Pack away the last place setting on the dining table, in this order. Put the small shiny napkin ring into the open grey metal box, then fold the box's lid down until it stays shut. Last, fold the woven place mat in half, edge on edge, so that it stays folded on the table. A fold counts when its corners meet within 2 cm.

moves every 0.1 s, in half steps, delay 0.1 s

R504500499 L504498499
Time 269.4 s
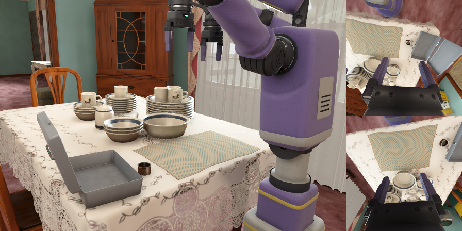C515 R535516505500600500424500436068e587478525 L506506453500600500424500435068e521472400

L502500499500498500500
L497502497502492501500
L487508494506480500500
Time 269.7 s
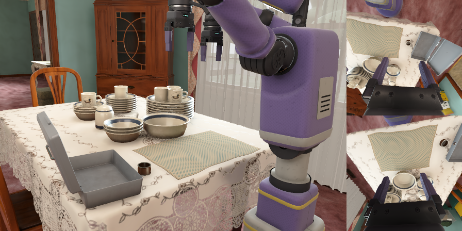C515 R535516505500600500424500436068e587478525 L506506453500600500424500435068e521472400

L478516490509468496500
L469524485512456495500
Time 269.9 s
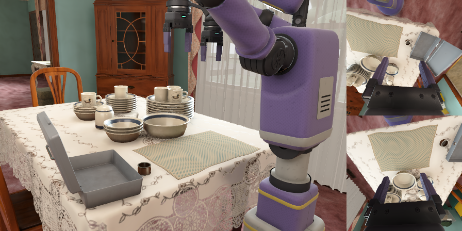C515 R535516506500600500424500435068e587478525 L504507452500600502429502430068e521474399

L461532483512446493500e492530483
L455544482513436489500
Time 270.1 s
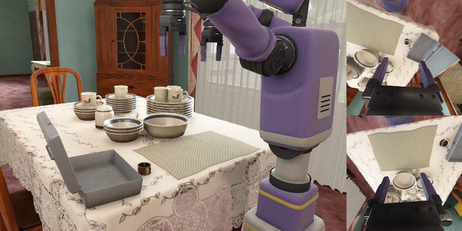C515 R535516505500600500424500435068e587479525 L500510451502600507441507419068e520477397

L453558481512430487500
L454572486509426482500e483556487
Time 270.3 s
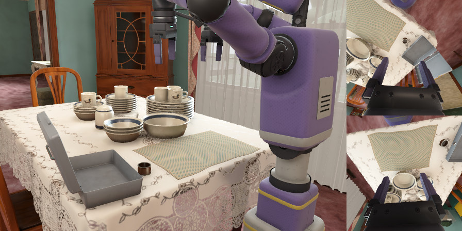C515 R535516505500600500424500436068e587479525 L495515449504599513463513408068e519481395

L457584491508422479500e477564494
L463596498504422478500e475568502
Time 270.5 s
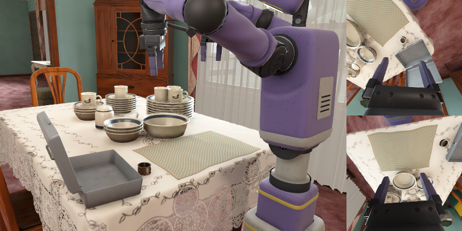C515 R535516505500600500424500435068e587479525 L489523448507598518491519402068e517487393

L473604507497426479500e472568511
L481610518491430479500e470570521
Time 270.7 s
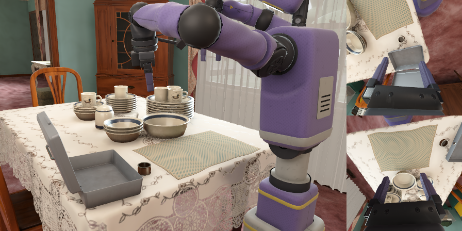C515 R535516505500600500424500436068e587478525 L484534447510597523521520404068e515494393

L488608528489436480500
L498606532486442484500
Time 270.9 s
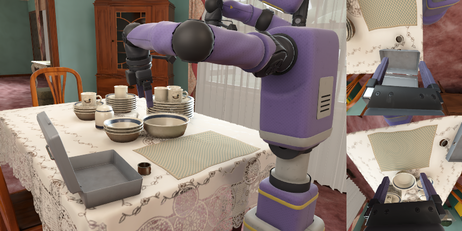C515 R535516505500600500424500436068e588479525 L482546449512597523547514413068e512501395

R504498499 L503598536482448489500e472556544
L507586537481454495500e475538547
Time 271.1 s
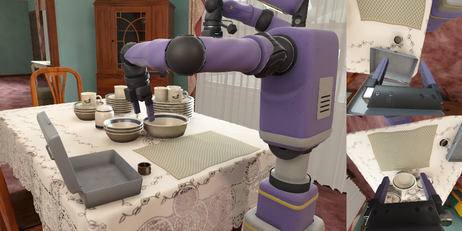C515 R535516506500600500424500436068e588479525 L481558453515597521566506425068e509508399

L507572537481462503500e476522550
L503562534481468507500e477518554
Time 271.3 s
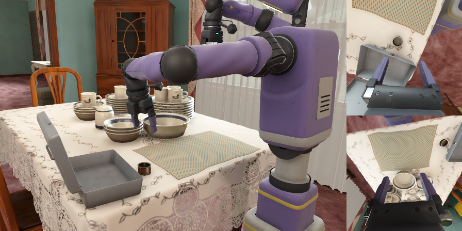C515 R535516505500600500424500436068e588478525 L481568457514598516578498438068e506513404

L501550529483474510500e483516549
L498538522485478510500e486510544
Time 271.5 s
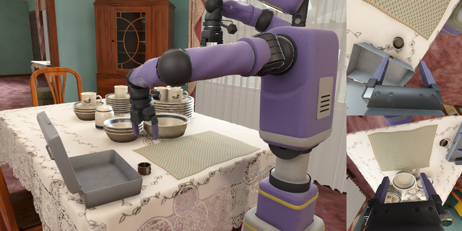C515 R535516506500600500424500436068e588478525 L481575461511599510585496448068e504514409

L496528515489482511500e488502538
L497518512493488512500e489500532
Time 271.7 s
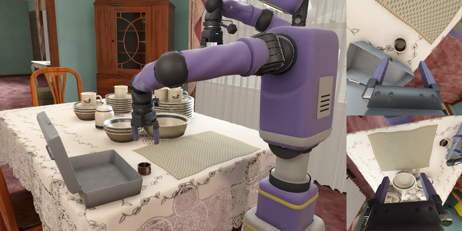C515 R535516506500600500424500436068e588478525 L481580464507600504590496456068e503516414

L498510508495492509500e494500523
L501504504497494505500
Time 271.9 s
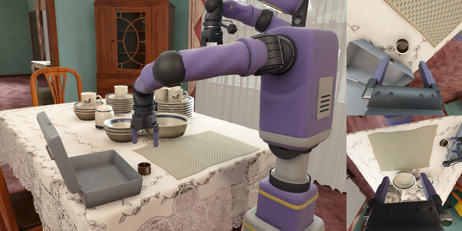C515 R535516505500600500424500436068e588478525 L480582465502600501592499461068e502515416

hold
hold
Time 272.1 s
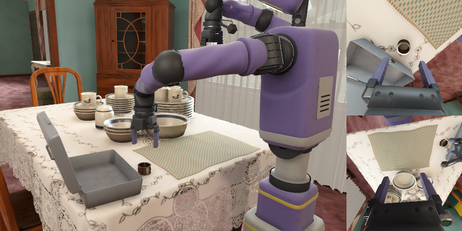C515 R535516505500600500424500435068e588478525 L480583466500600500593500463068e501515418

hold
L502498501
L502504501
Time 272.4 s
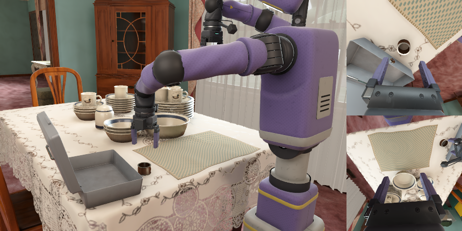C515 R535516505500600500424500436068e587478525 L480583466500600500593500463068e501515418

L502526499
L503550497
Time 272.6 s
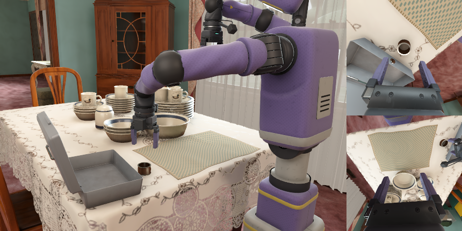C515 R535516505500600500424500436068e587478525 L479584466500600500593500463068e501515418

L503564495
L503568497502502501500
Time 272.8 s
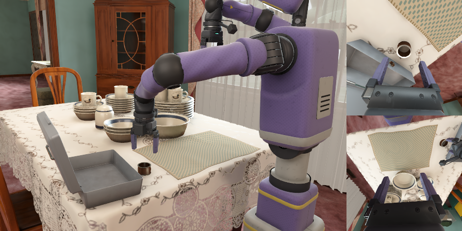C515 R535516505500600500424500436068e587478525 L479589466500600500593500463068e501518420

L502560499
L504546499500500500460
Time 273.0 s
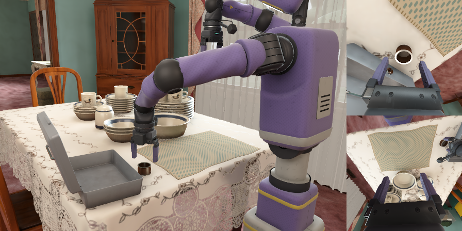C515 R535516505500600500424500436068e587478525 L479597465500600500593500463068e502521422

L504526499499500502460
L504510499501500502460
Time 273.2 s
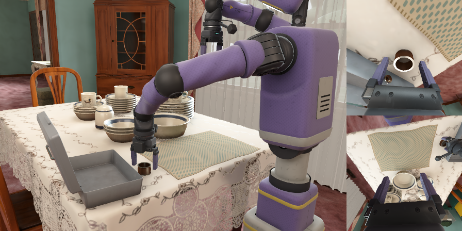C515 R535516505500600500424500435068e588478525 L479603465501600500593499463062e502524424

L504502499502500501460
L504502499500500500490
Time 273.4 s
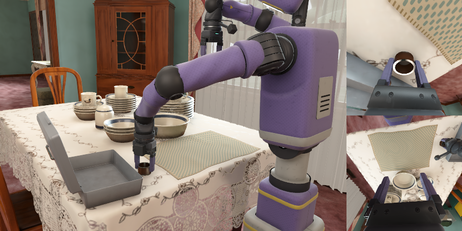C515 R535516506500600500424500436068e588478525 L479604465500600500593500463044e502525424

L504502499500500500490
L504502499500500500490
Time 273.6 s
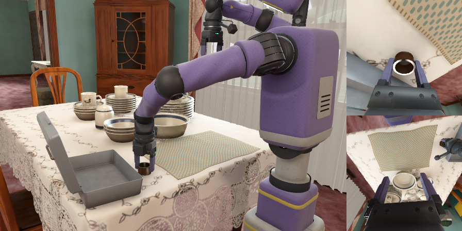C515 R536516505500600500424500436068e587478525 L479604465500600500593500463044e502525425

hold
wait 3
L504474499
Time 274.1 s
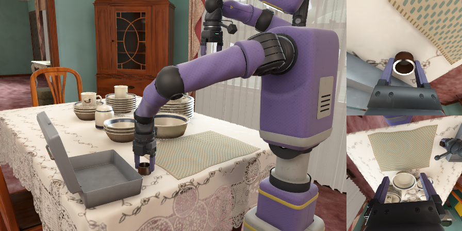C515 R535516505500600500424500435068e587478525 L479604465500600500593500463044e502525425

L504448499
L502428499
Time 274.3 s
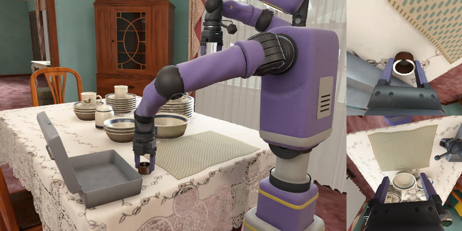C515 R535516506500600500424500436068e587478525 L479602465500600500593500463044e502524424

L502422494500498500500
L494432484498490499500
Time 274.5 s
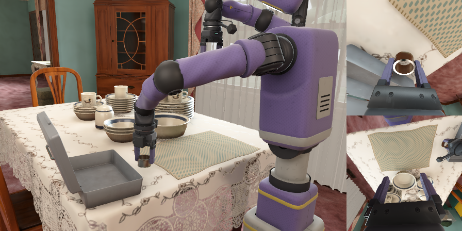C515 R535516505500600500424500436068e587478525 L479595465500600501593501463044e502520421

L484446473498480499500
L477466461500466500500
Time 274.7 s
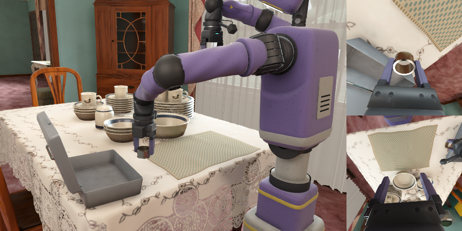C515 R536516505500600500424500436068e588478525 L479588464500600500594500466044e502517417

L474486452500456500500
L468494448500454500500
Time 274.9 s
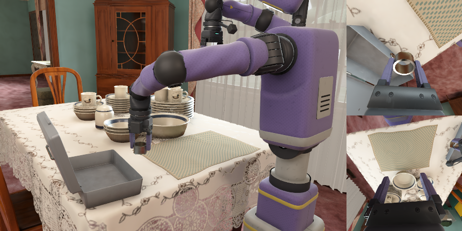C515 R535516506500600500424500436068e587478525 L476584460500600500597500477044e502515414

L467498446500452500500
L465500443500452500500
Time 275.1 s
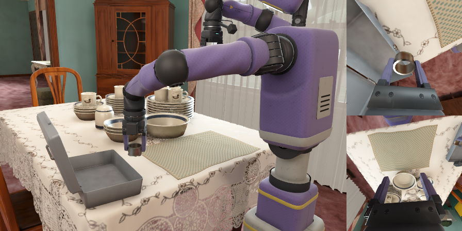C515 R535516505500600500424500435068e587478525 L472583454500600501600500495044e503514411

L465500445499452502500
L467498446498452501500
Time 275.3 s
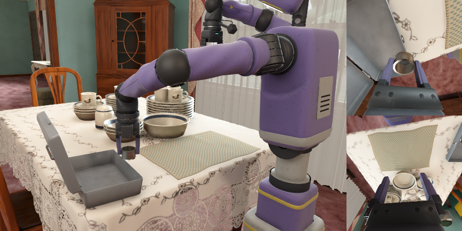C515 R535516505500600500424500436068e588478525 L468584448501600501599499514044e504514409

L469498446498454501500
L473498453499462502500
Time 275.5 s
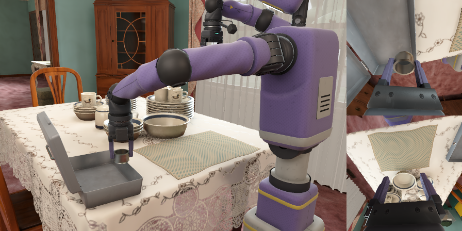C515 R535516505500600500424500436068e588478525 L464584442500600500595500532044e504514408

L480498466500472500500
L491498481500484500500
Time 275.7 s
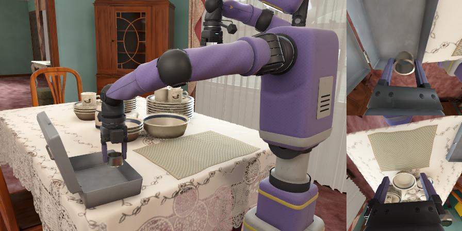C515 R535516505500600500424500436068e588478525 L460584436500600500589500546044e505514408

hold
hold
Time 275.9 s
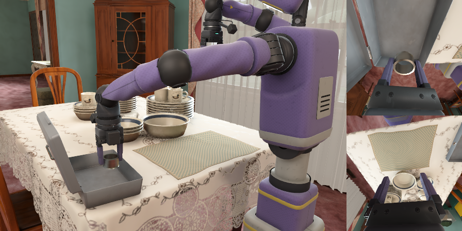C515 R535516505500600500424500435068e588478525 L458584434500600500585500552044e504514408

hold
hold
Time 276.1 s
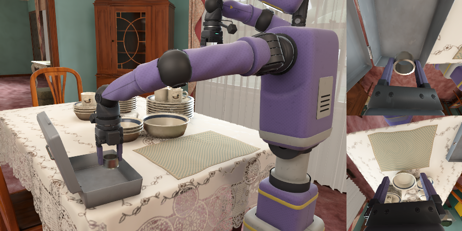C515 R535516506500600500424500436068e588478525 L458584434500600500585500552044e504514408

hold
L506498500
L508496500
hold
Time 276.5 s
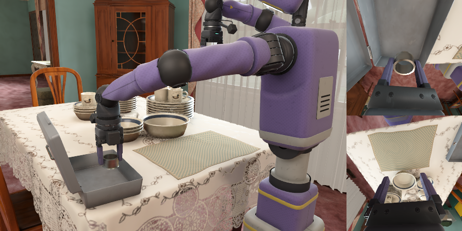C515 R535516505500600500424500436068e588478525 L459584434500600500585500552044e505514408

hold
hold
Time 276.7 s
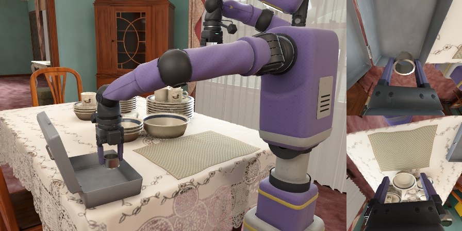C515 R535516505500600500424500436068e588478525 L459584434500600500585500552044e505514408

L504524499
L504552499
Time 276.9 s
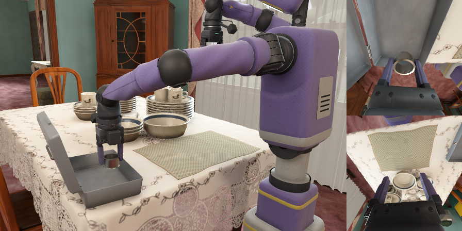C515 R535516505500600500424500436068e588478525 L459584434500600500585500552044e505514408

L502562501
L502560501
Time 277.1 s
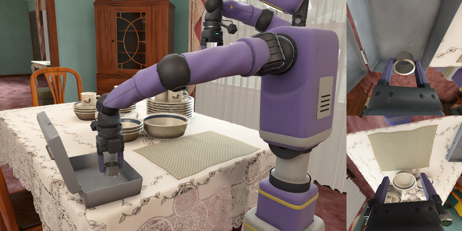C515 R535516505500600500424500436068e588478525 L459591434501600500585499552044e504517410

L504552499498500501500
L504542499499500502518
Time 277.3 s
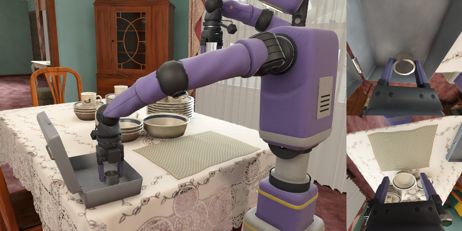C515 R535516506500600500424500435068e588478525 L459598434500600500585500552044e504521414

L504524501
L504508501
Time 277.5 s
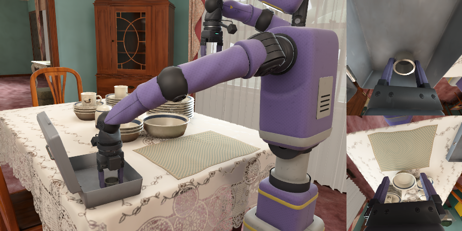C515 R535516506500600500424500436068e588478525 L459603434500600500585500552044e504524417

hold
L506498500
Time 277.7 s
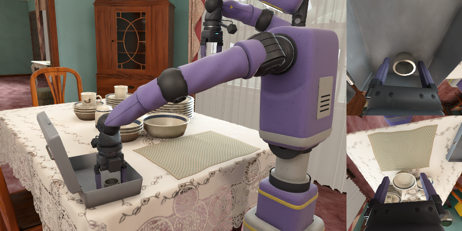C515 R535516505500600500424500436068e588478525 L458604434500600500585500552062e504525418

hold
hold
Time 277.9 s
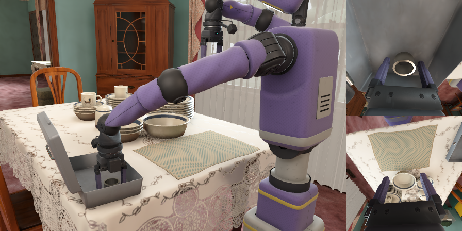C515 R535516505500600500424500436068e588478525 L459604434500600500585500552062e504525418

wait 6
L504464499500500500506
L504430499
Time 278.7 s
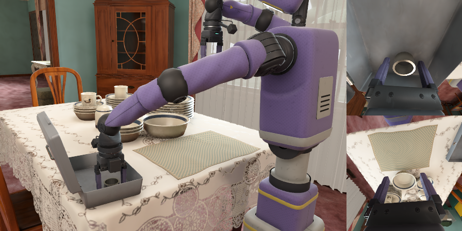C515 R535516505500600500424500436068e588478525 L459604434500600500585500552062e504525418

L502410494499500502500
L498404491501498504500
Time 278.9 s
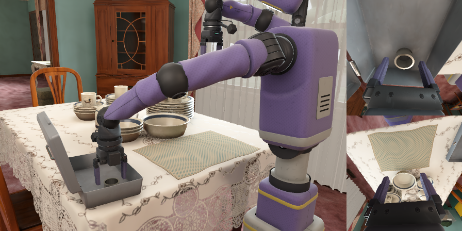C515 R535516506500600500424500436068e588478525 L458596434500600500585500552068e504520414

L491408487507496514500
L482418481512496526500
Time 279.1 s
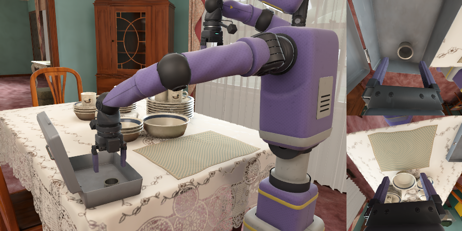C515 R535516505500600500424500436068e588478525 L458586433498600500585502553068e505515408

L478424475514494533500
L476424473515494535500
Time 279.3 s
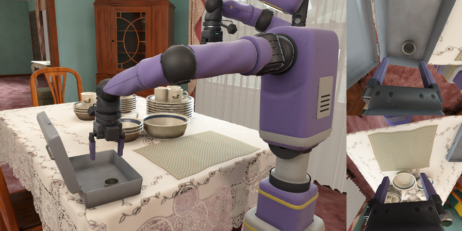C515 R535516505500600500424500436068e588478525 L456577431488599504584507554068e507511402

L476424473515494535500
L474424472516494533500e531488461
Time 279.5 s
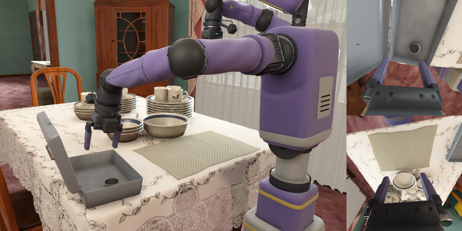C515 R535516505500600500424500435068e588478525 L453569428475596509581515557068e511507395

L472426472516494533500e530494467
L468430471514494533500e526498474
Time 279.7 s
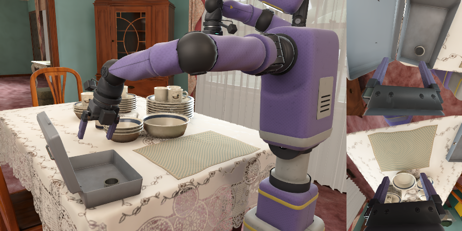C515 R535516505500600500424500436068e588479525 L450561425463592514577522560068e515505391

L457442466512496526500
L445458458508496517500
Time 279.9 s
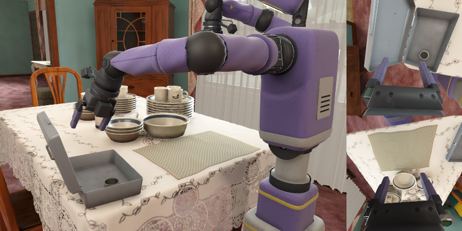C515 R535516505500600500424500435068e588478525 L446554422452586518573528563068e519505387

L434482453504498509500
L432506453
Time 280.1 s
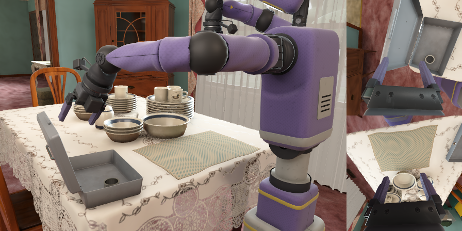C515 R536516505500600500424500435068e588478525 L440549417446582520570530565068e518505388

L449532466
L477546479
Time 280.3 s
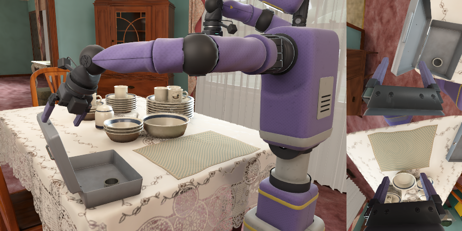C515 R535516505500600500424500435068e588478525 L432550412446581521570530565068e513506393

L511538497498502501500
L543522516498504501500
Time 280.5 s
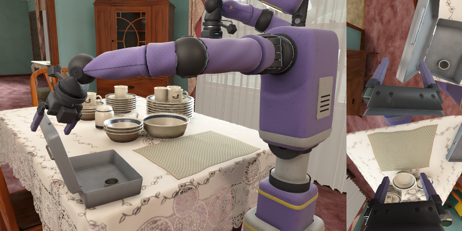C515 R535516506500600500424500436068e588478525 L428555410445581521570530565068e511508397

L567506528492508498500
L579496536485510494500
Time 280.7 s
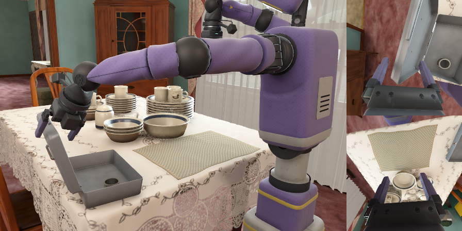C515 R535516505500600500424500436068e588478525 L432558411445581521571531563068e513507393

L586504542476508488500
L584512541473506485500
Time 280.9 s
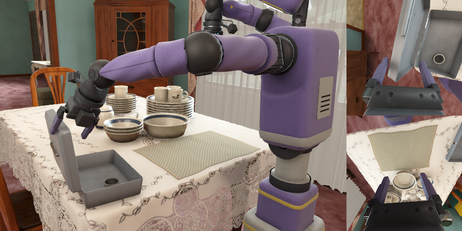C515 R536516505500600500424500436068e588478525 L440557415447583518573534559068e518505388

L578518540466500489500
L573526538459494497500
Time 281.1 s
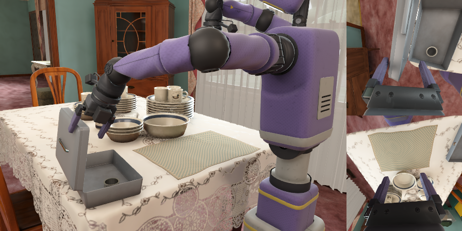C515 R536516505500600500424500435068e587478525 L449559420451587510576536553068e519503387

L565536536455488507500
L558544532456484511500
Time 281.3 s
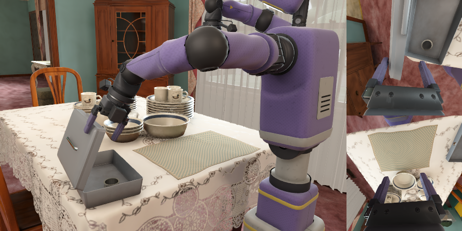C515 R535516505500600500424500435068e587478525 L457561424452588496576543549068e518503388

L549550527465486514500
L539554523476490512500
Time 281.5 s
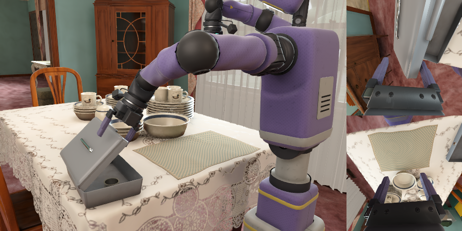C515 R535516506500600500424500436068e587478525 L463567427450584478571554545068e514506393

L532554519486494507500
L527550515495498505500
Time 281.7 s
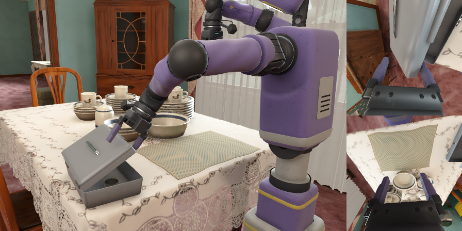C515 R535516506500600500424500436068e587478525 L467573430446578468566562542068e510510398

L524542511
L520534510500500500500
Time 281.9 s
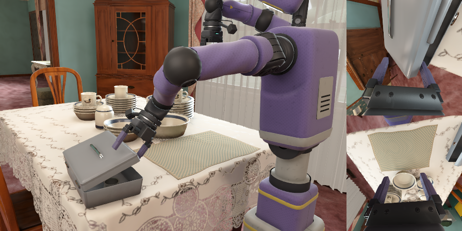C515 R535516505500600500424500435068e587478525 L470579432445576466565565541068e508513401

L524522512
L527510514
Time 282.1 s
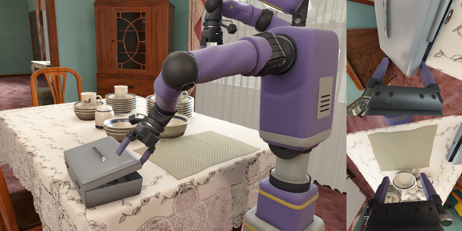C515 R535516505500600500424500436068e588478525 L471583433445576466564565541068e507516403

L533496517
L534486519
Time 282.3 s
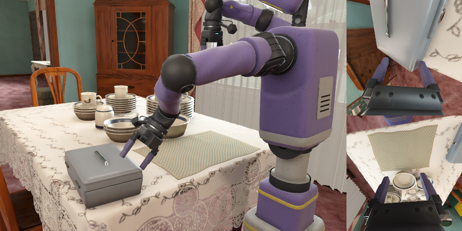C515 R535516505500600500424500436068e588478525 L474584435445576466565565541068e507517404

L534474519e493494512
L533466517e494490509
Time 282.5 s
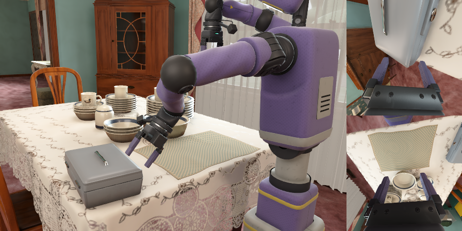C515 R535516505500600500424500436068e588478525 L478583437445576466565565541068e506517405

L520476510
L508492502
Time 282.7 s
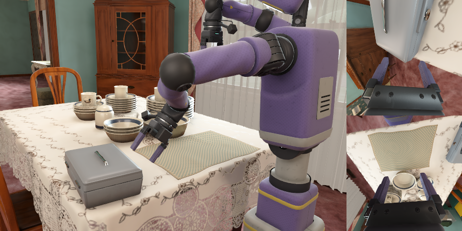C515 R535516506500600500424500436068e587478525 L481579439445576466565565541068e506516406

hold
L502498501
hold
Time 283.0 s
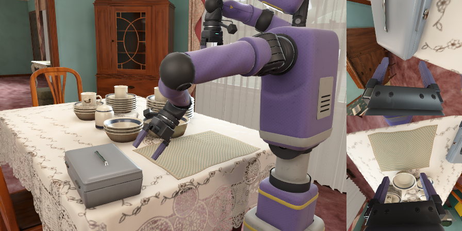C515 R535516505500600500424500435068e587478525 L482579439445577466565564541068e506516406

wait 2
L502500501
hold
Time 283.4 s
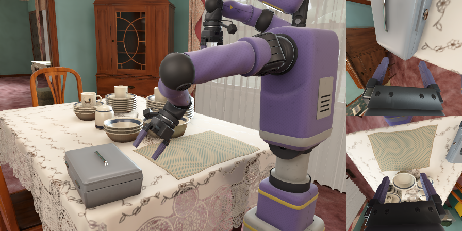C515 R535516505500600500424500435068e587478525 L482579439445576466565564541068e506516406

hold
hold
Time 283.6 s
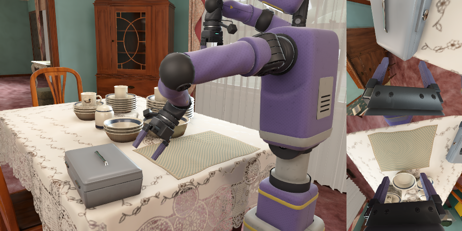C515 R535516505500600500424500436068e587478525 L482579439445577466565564541068e506516406

R515516506500510500500 L509502506498512493500
R528538512500522500500 L514508516497524487500
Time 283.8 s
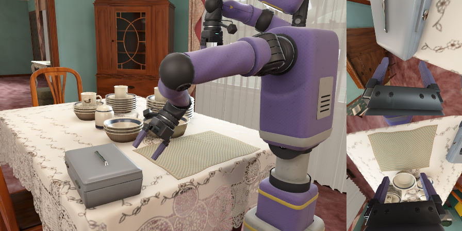C515 R536516506500600500423500436068e587478525 L482579440445577467566564540068e506516406

R544562520500536500500 L520514524497534481500
R556580530500546500500 L526516528496542476500
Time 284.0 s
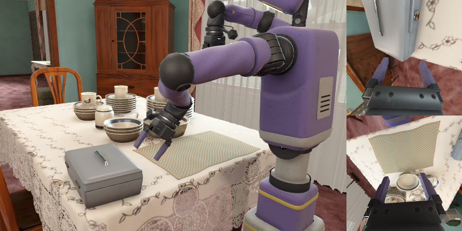C515 R539522507500600500417500445068e590480528 L483580442447580471573560531068e506516406

R562588531500552500500 L528516528496546476500
R566594532500556500500 L528518528498546477500
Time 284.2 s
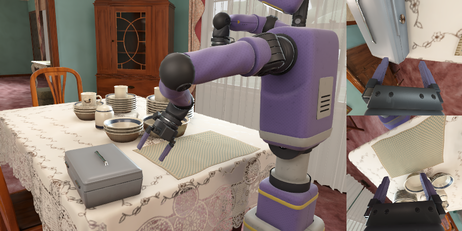C515 R545532511500600500408500462068e595483533 L486582445450584479583553517068e506516406

R566596532500556500500 L526518528498544475500
R566594532500556500500e549536526 L526516528497544474500
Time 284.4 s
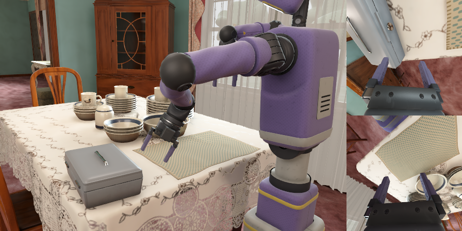C515 R552542515500600500402500482068e601488538 L489585448455588486589545501068e506516406

R564594532500556500500 L528516528496544476500
R564596532500556500500 L528518526496546476500
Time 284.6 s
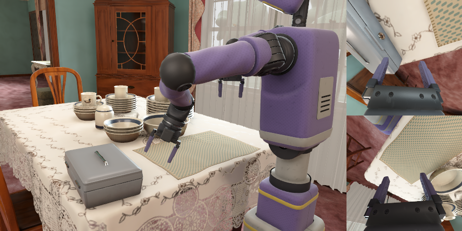C515 R559553518500600500400500504068e607492541 L491587451462592491592536485068e506516406

R566596532500556500500 L528516526497546474500
R566594532500556500500 L528516526497544474500
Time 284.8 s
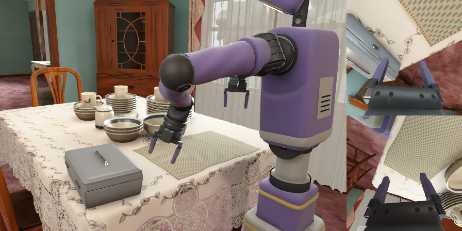C515 R566564522500600500403500525068e613497543 L494589454470595496591527468068e505517407

R566594532500556500500 L528516526498544477500
R564594532502554499500 L528516526498544477500
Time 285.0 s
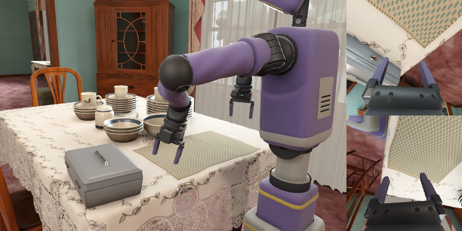C515 R573575525500600500411500545068e619503544 L497591457479598499586518453068e505517408

R557584528502548499500 L529514524496544476500
R550570524500542500500 L525512521495542478500
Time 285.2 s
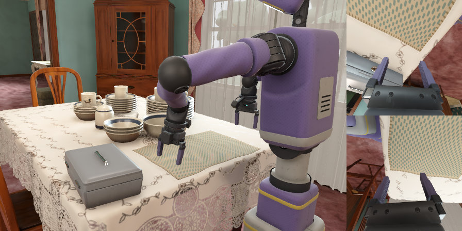C515 R580585529500600500422500562068e625509544 L500593460488599500578510439068e504518410

R535548518500530500500 L520510518498532483500
R520528510502518501500 L515506512499520487500
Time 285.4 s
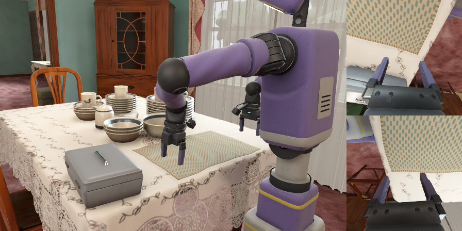C515 R585593531500600499432501573068e629513543 L503594463496600500569503427068e504519413

R510512503e509514496 L507502504500510494500
R504502499 L502500499
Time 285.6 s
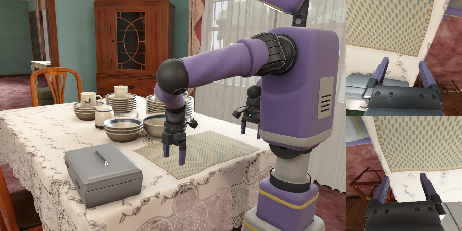C515 R586595532500600500436500577068e630515543 L504595464500600500564500423068e503520415

hold
hold
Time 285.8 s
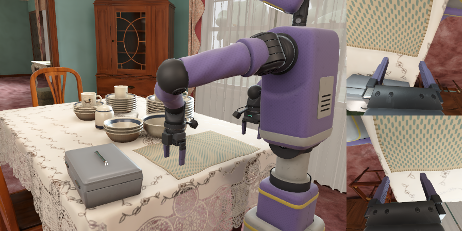C515 R586595532500600500436500577068e631516543 L504595464500600500564500423068e503520415

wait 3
R502498499 L501498496
hold
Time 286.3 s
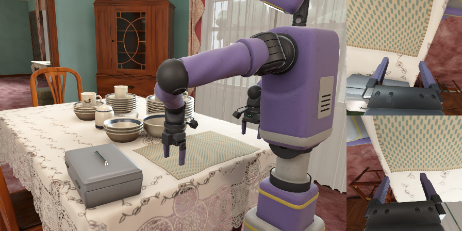C515 R586595532500600500436500577068e631516543 L504595464500600500564500423068e503520415

hold
hold
R502524501499502502500 L501524502
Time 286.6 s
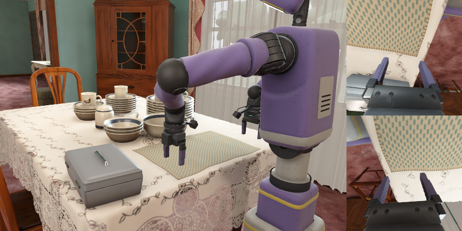C515 R586595532500600500436500577068e632516543 L504595463500600500564500423068e503520415

R502548501 L501550502
R502550501 L502552501
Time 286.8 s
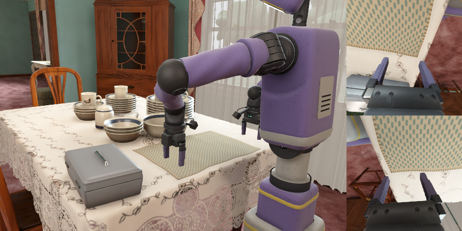C515 R586597532500600500436500577068e631517542 L503597464500600500564500423068e503521416

R502540501 L502540499
R502522499 L502520499
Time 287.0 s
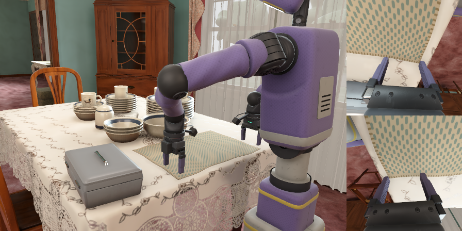C515 R586603532500600500436500577068e629521542 L503604464500600500564500423068e503524418

L502504499
hold
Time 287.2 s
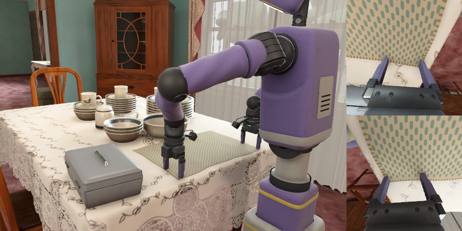C515 R586606533500600500437500577068e628522542 L503606464500600500564500423068e504525419

hold
hold
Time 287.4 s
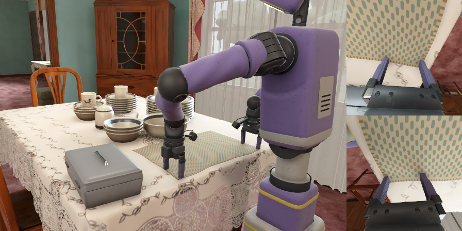C515 R586606532500600500436500577068e628522542 L503606464500600500564500423068e504525419

R502500499 L500502500
R502502499 L502504499
L502504499
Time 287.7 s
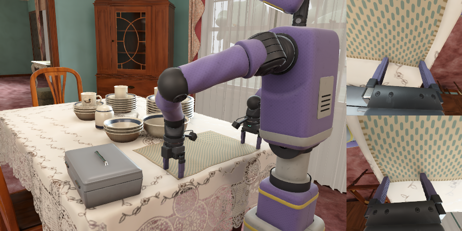C515 R586606532500600500436500577068e628522542 L503607464500600500564500423068e504525419

R501502498500500500490 L502504499500500500490
R503502497 L503504497
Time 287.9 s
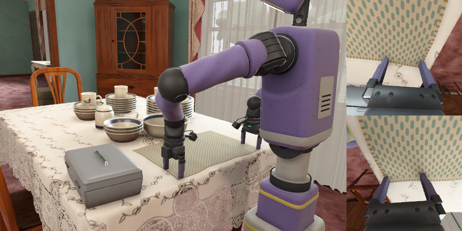C515 R587606532500600500436500577068e628522542 L503607464500600500564500423068e504525419

R505502495500500500490 L505504495500500500490
R506502493500500500490 L506504493500500500490
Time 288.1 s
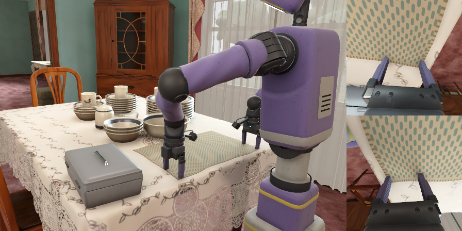C515 R587607532499600500436500577058e628522542 L503607464500600500564500423063e504525419

R506504493500500500490 L506504493500500500490
R506504493500500500490 L508504492500500500490
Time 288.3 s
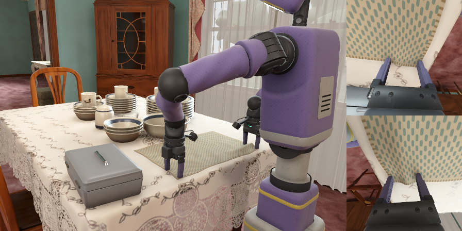C515 R587607532499600500436500577049e629522542 L504607464500600500564500423058e504525419

R508502494500500500490 L506504491500500500490
R508504494500500500490 L506504491500500500490
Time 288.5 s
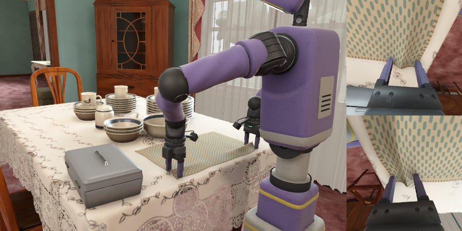C515 R587607531499600500436500577039e629523542 L504607463500600500564500423047e504525418

R508504494500500500490 L506504493500500500490
R506504493501500498490 L506504491500500500490
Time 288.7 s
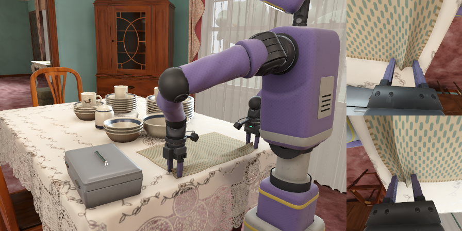C515 R588607531499600500436499577029e629523541 L505607462500600500564500423038e504525418

R506504493501500498490 L506506493500500500490
R508504494500500500490 L506506493500500500490
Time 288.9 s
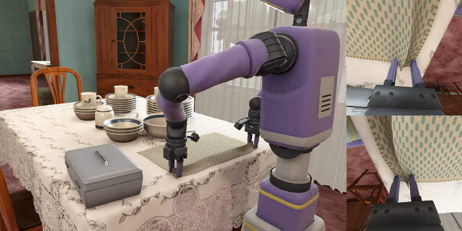C515 R588607530500600500436500577020e629523541 L505607462500600500564500423027e504525417

R508504494500500500492 L506504493500500500490
R505504495500502500494 L505504495500500500491
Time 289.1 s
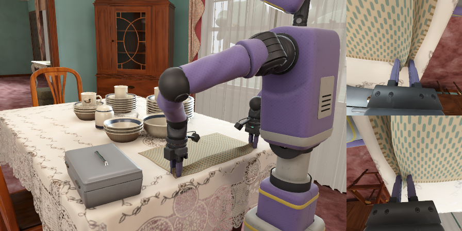C515 R588607530499600500436499577011e630523541 L506607461500600500564500423018e504525417

R505504495 L503504497500500500494
R505504495498500499500 L503504495498500499495
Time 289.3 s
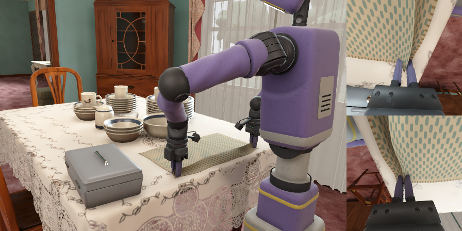C515 R589607530499600500436499577004e630523541 L506607461500600500564500423010e504525417

hold
hold
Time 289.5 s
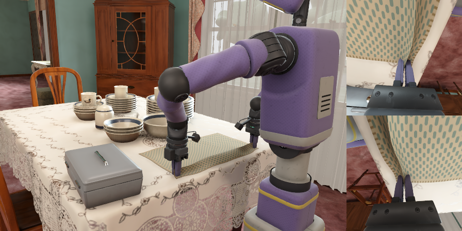C515 R589607530499600500436499577004e630523541 L506607461500600500564500423003e504525417

R496482507 L494484509
R487460519 L485460519
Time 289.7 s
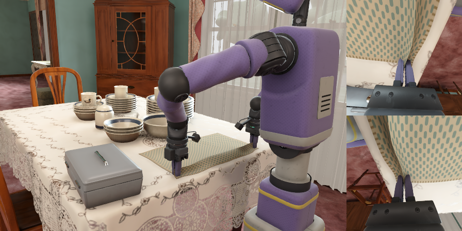C515 R589607530499600500436500577004e630523541 L506607461500600500564500423003e504525417

R478446529 L480448528
R474444535 L477446533
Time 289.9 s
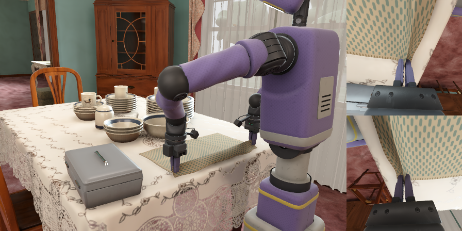C515 R587602532500600500436500577004e631520542 L504603463500600500564500423003e503523417

R471448540 L470446542
R465456547 L465454547
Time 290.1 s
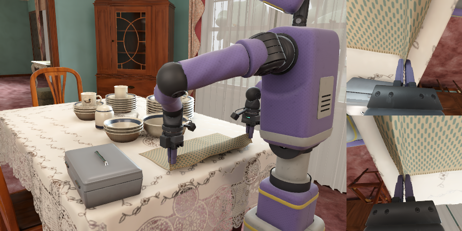C515 R584596536499600500436500577004e630517543 L501597467500600500564500423003e503522418

R461474554 L461474552
R458494555 L460494556501500502500
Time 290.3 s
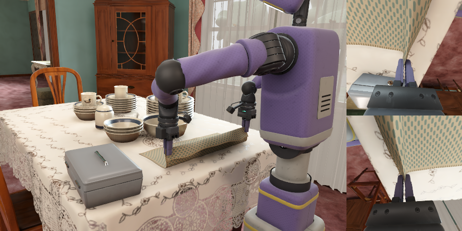C515 R580591541500600499436500577004e629515543 L497591472501600500564499423003e502521421

R464516550 L463516552
R470532542502500499500 L470532544
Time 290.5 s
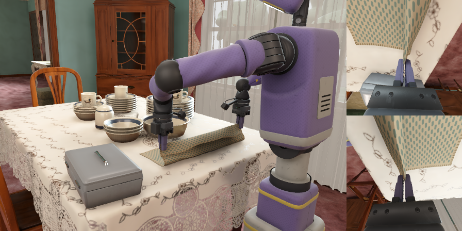C515 R575590547500600499437501577004e624515544 L493591479500600500564500423003e501522427

R474536535 L477536533
R481532526 L481532526
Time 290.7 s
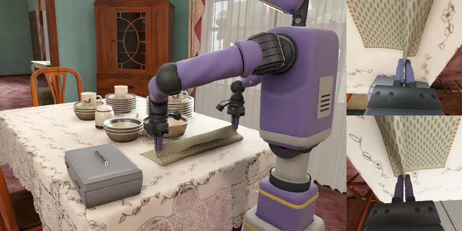C515 R572594552500600499437501577004e619517543 L489594484500600500564500423003e502524434

R491520512 L490518514
R499506504
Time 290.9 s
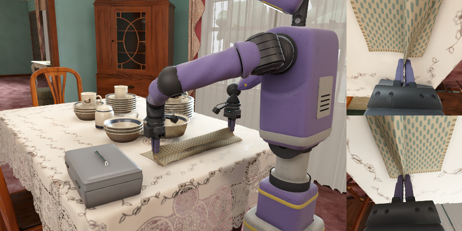C515 R569598555501600499437501577004e615520542 L486598487500600500564500423003e503526438

hold
hold
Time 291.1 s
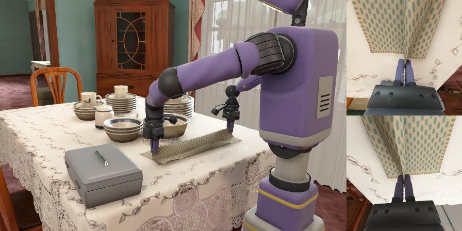C515 R568599556501600500436501577004e614521542 L486599488500600500564500423003e503527439

hold
R498510506500498500500 L501510502
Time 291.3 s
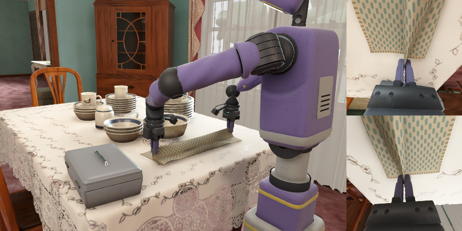C515 R569598556500600500437500577004e614521542 L486599488500600500564500423003e503527439

R494522513500496500500 L502520507500498500500
R494524515501496502500 L502524507500496500500
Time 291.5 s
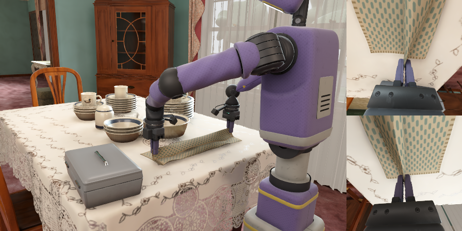C515 R568600557500600500436500577004e613521542 L486600488500600500564500423003e504527440

R497520512 L502520507
R500510506 L503510503
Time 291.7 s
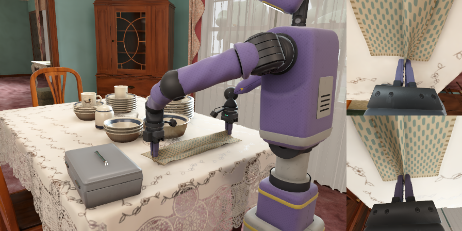C515 R567603559500600500435500576004e611524541 L486603489500600500565500424003e505529442

R502502501
L503498497
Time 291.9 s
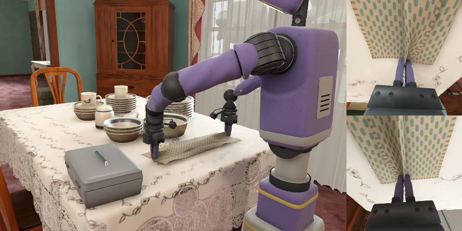C515 R567604560500600500435500576004e610525540 L486604490500600500565500424003e505530443

hold
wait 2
R502494499500498500519 L502496499500500500519
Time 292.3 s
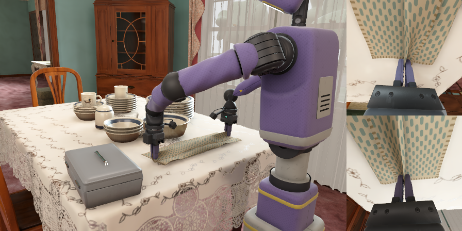C515 R567604560500600500435499576004e610525540 L486604490500600500565500424003e505530443

R502492499500498500538 L502492499500500500539
R502492499500500500500 L502490499
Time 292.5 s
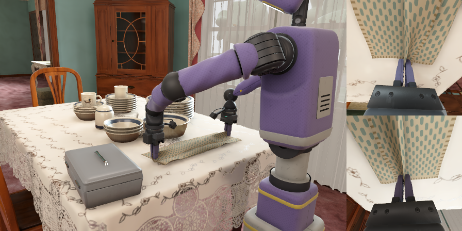C515 R567604560500600500434500575009e610525540 L486604490500600500565500424003e505530443

R501488496 L502488499
R501470496 L503470497
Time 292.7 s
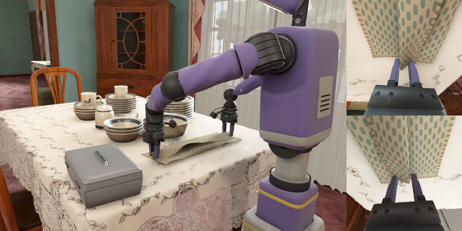C515 R567603560500600500434500575038e610525540 L486603490500600500565500424026e505530443

R503450497 L503452497
R508440494 L506442493
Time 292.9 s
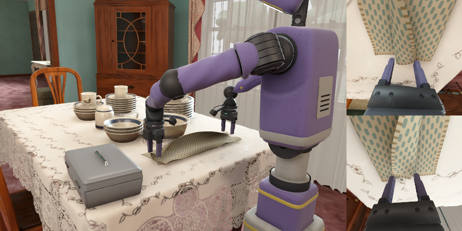C515 R567599560500600500434499575042e611523541 L486599490500600500565500424042e504528442

R512438487500500500526 L512438487500500500525
R522434473e530456510 L524434473
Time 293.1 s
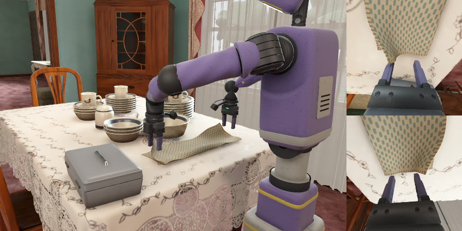C515 R567592559499600501434499575042e614519543 L486593489500600500565501424042e503525439

R533434463 L533432463
R535444464 L533442463
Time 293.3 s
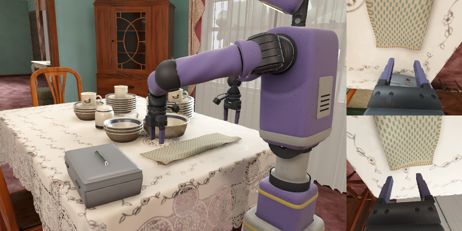C515 R570585556499600501434499575059e619514544 L489585486499600501565501424051e501521434

R526460472 L526460472
R514480485 L514480485
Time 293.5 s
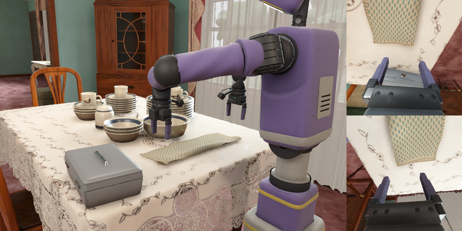C515 R573579552499600501434499575068e624510544 L492579482499600501565501424067e500518428

R505494495 L505494495
hold
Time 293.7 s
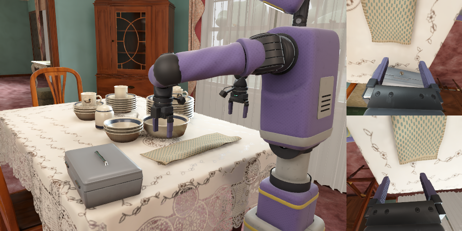C515 R574578551499600501434499575068e626509544 L493578481499600501565501424067e500517426

hold
R503498497
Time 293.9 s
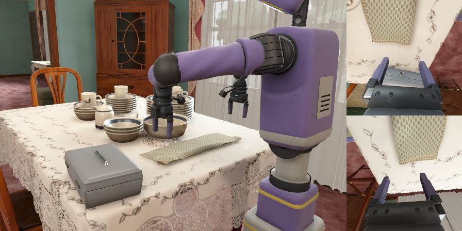C515 R574578552500600500434499575068e626508544 L493578481500600500565500424067e500517427

hold
hold
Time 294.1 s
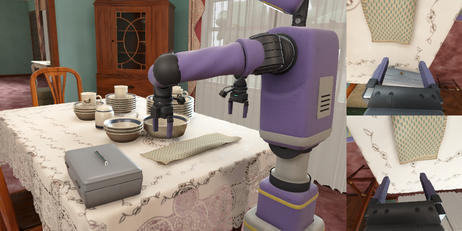C515 R574578551500600500434499575068e626508544 L493578481500600500565500424067e500517426

hold
hold
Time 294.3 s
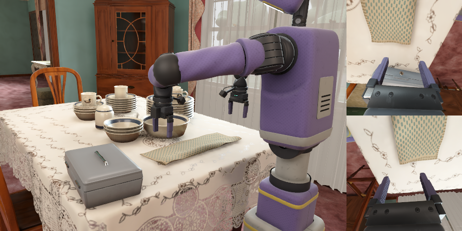C515 R574578551500600500434499575068e626508544 L493578481500600500565500424067e500517426

hold
hold
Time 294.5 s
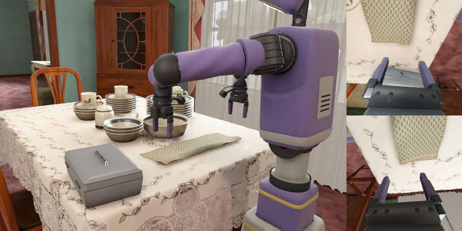C515 R574578551500600500434500575068e626508544 L493578481500600500565500424067e500517426

hold
hold
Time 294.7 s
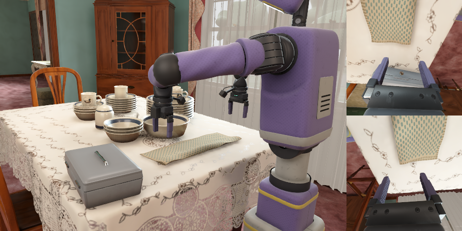C515 R574578551500600500434500575068e626508544 L493578481500600500565500424067e500517426

done
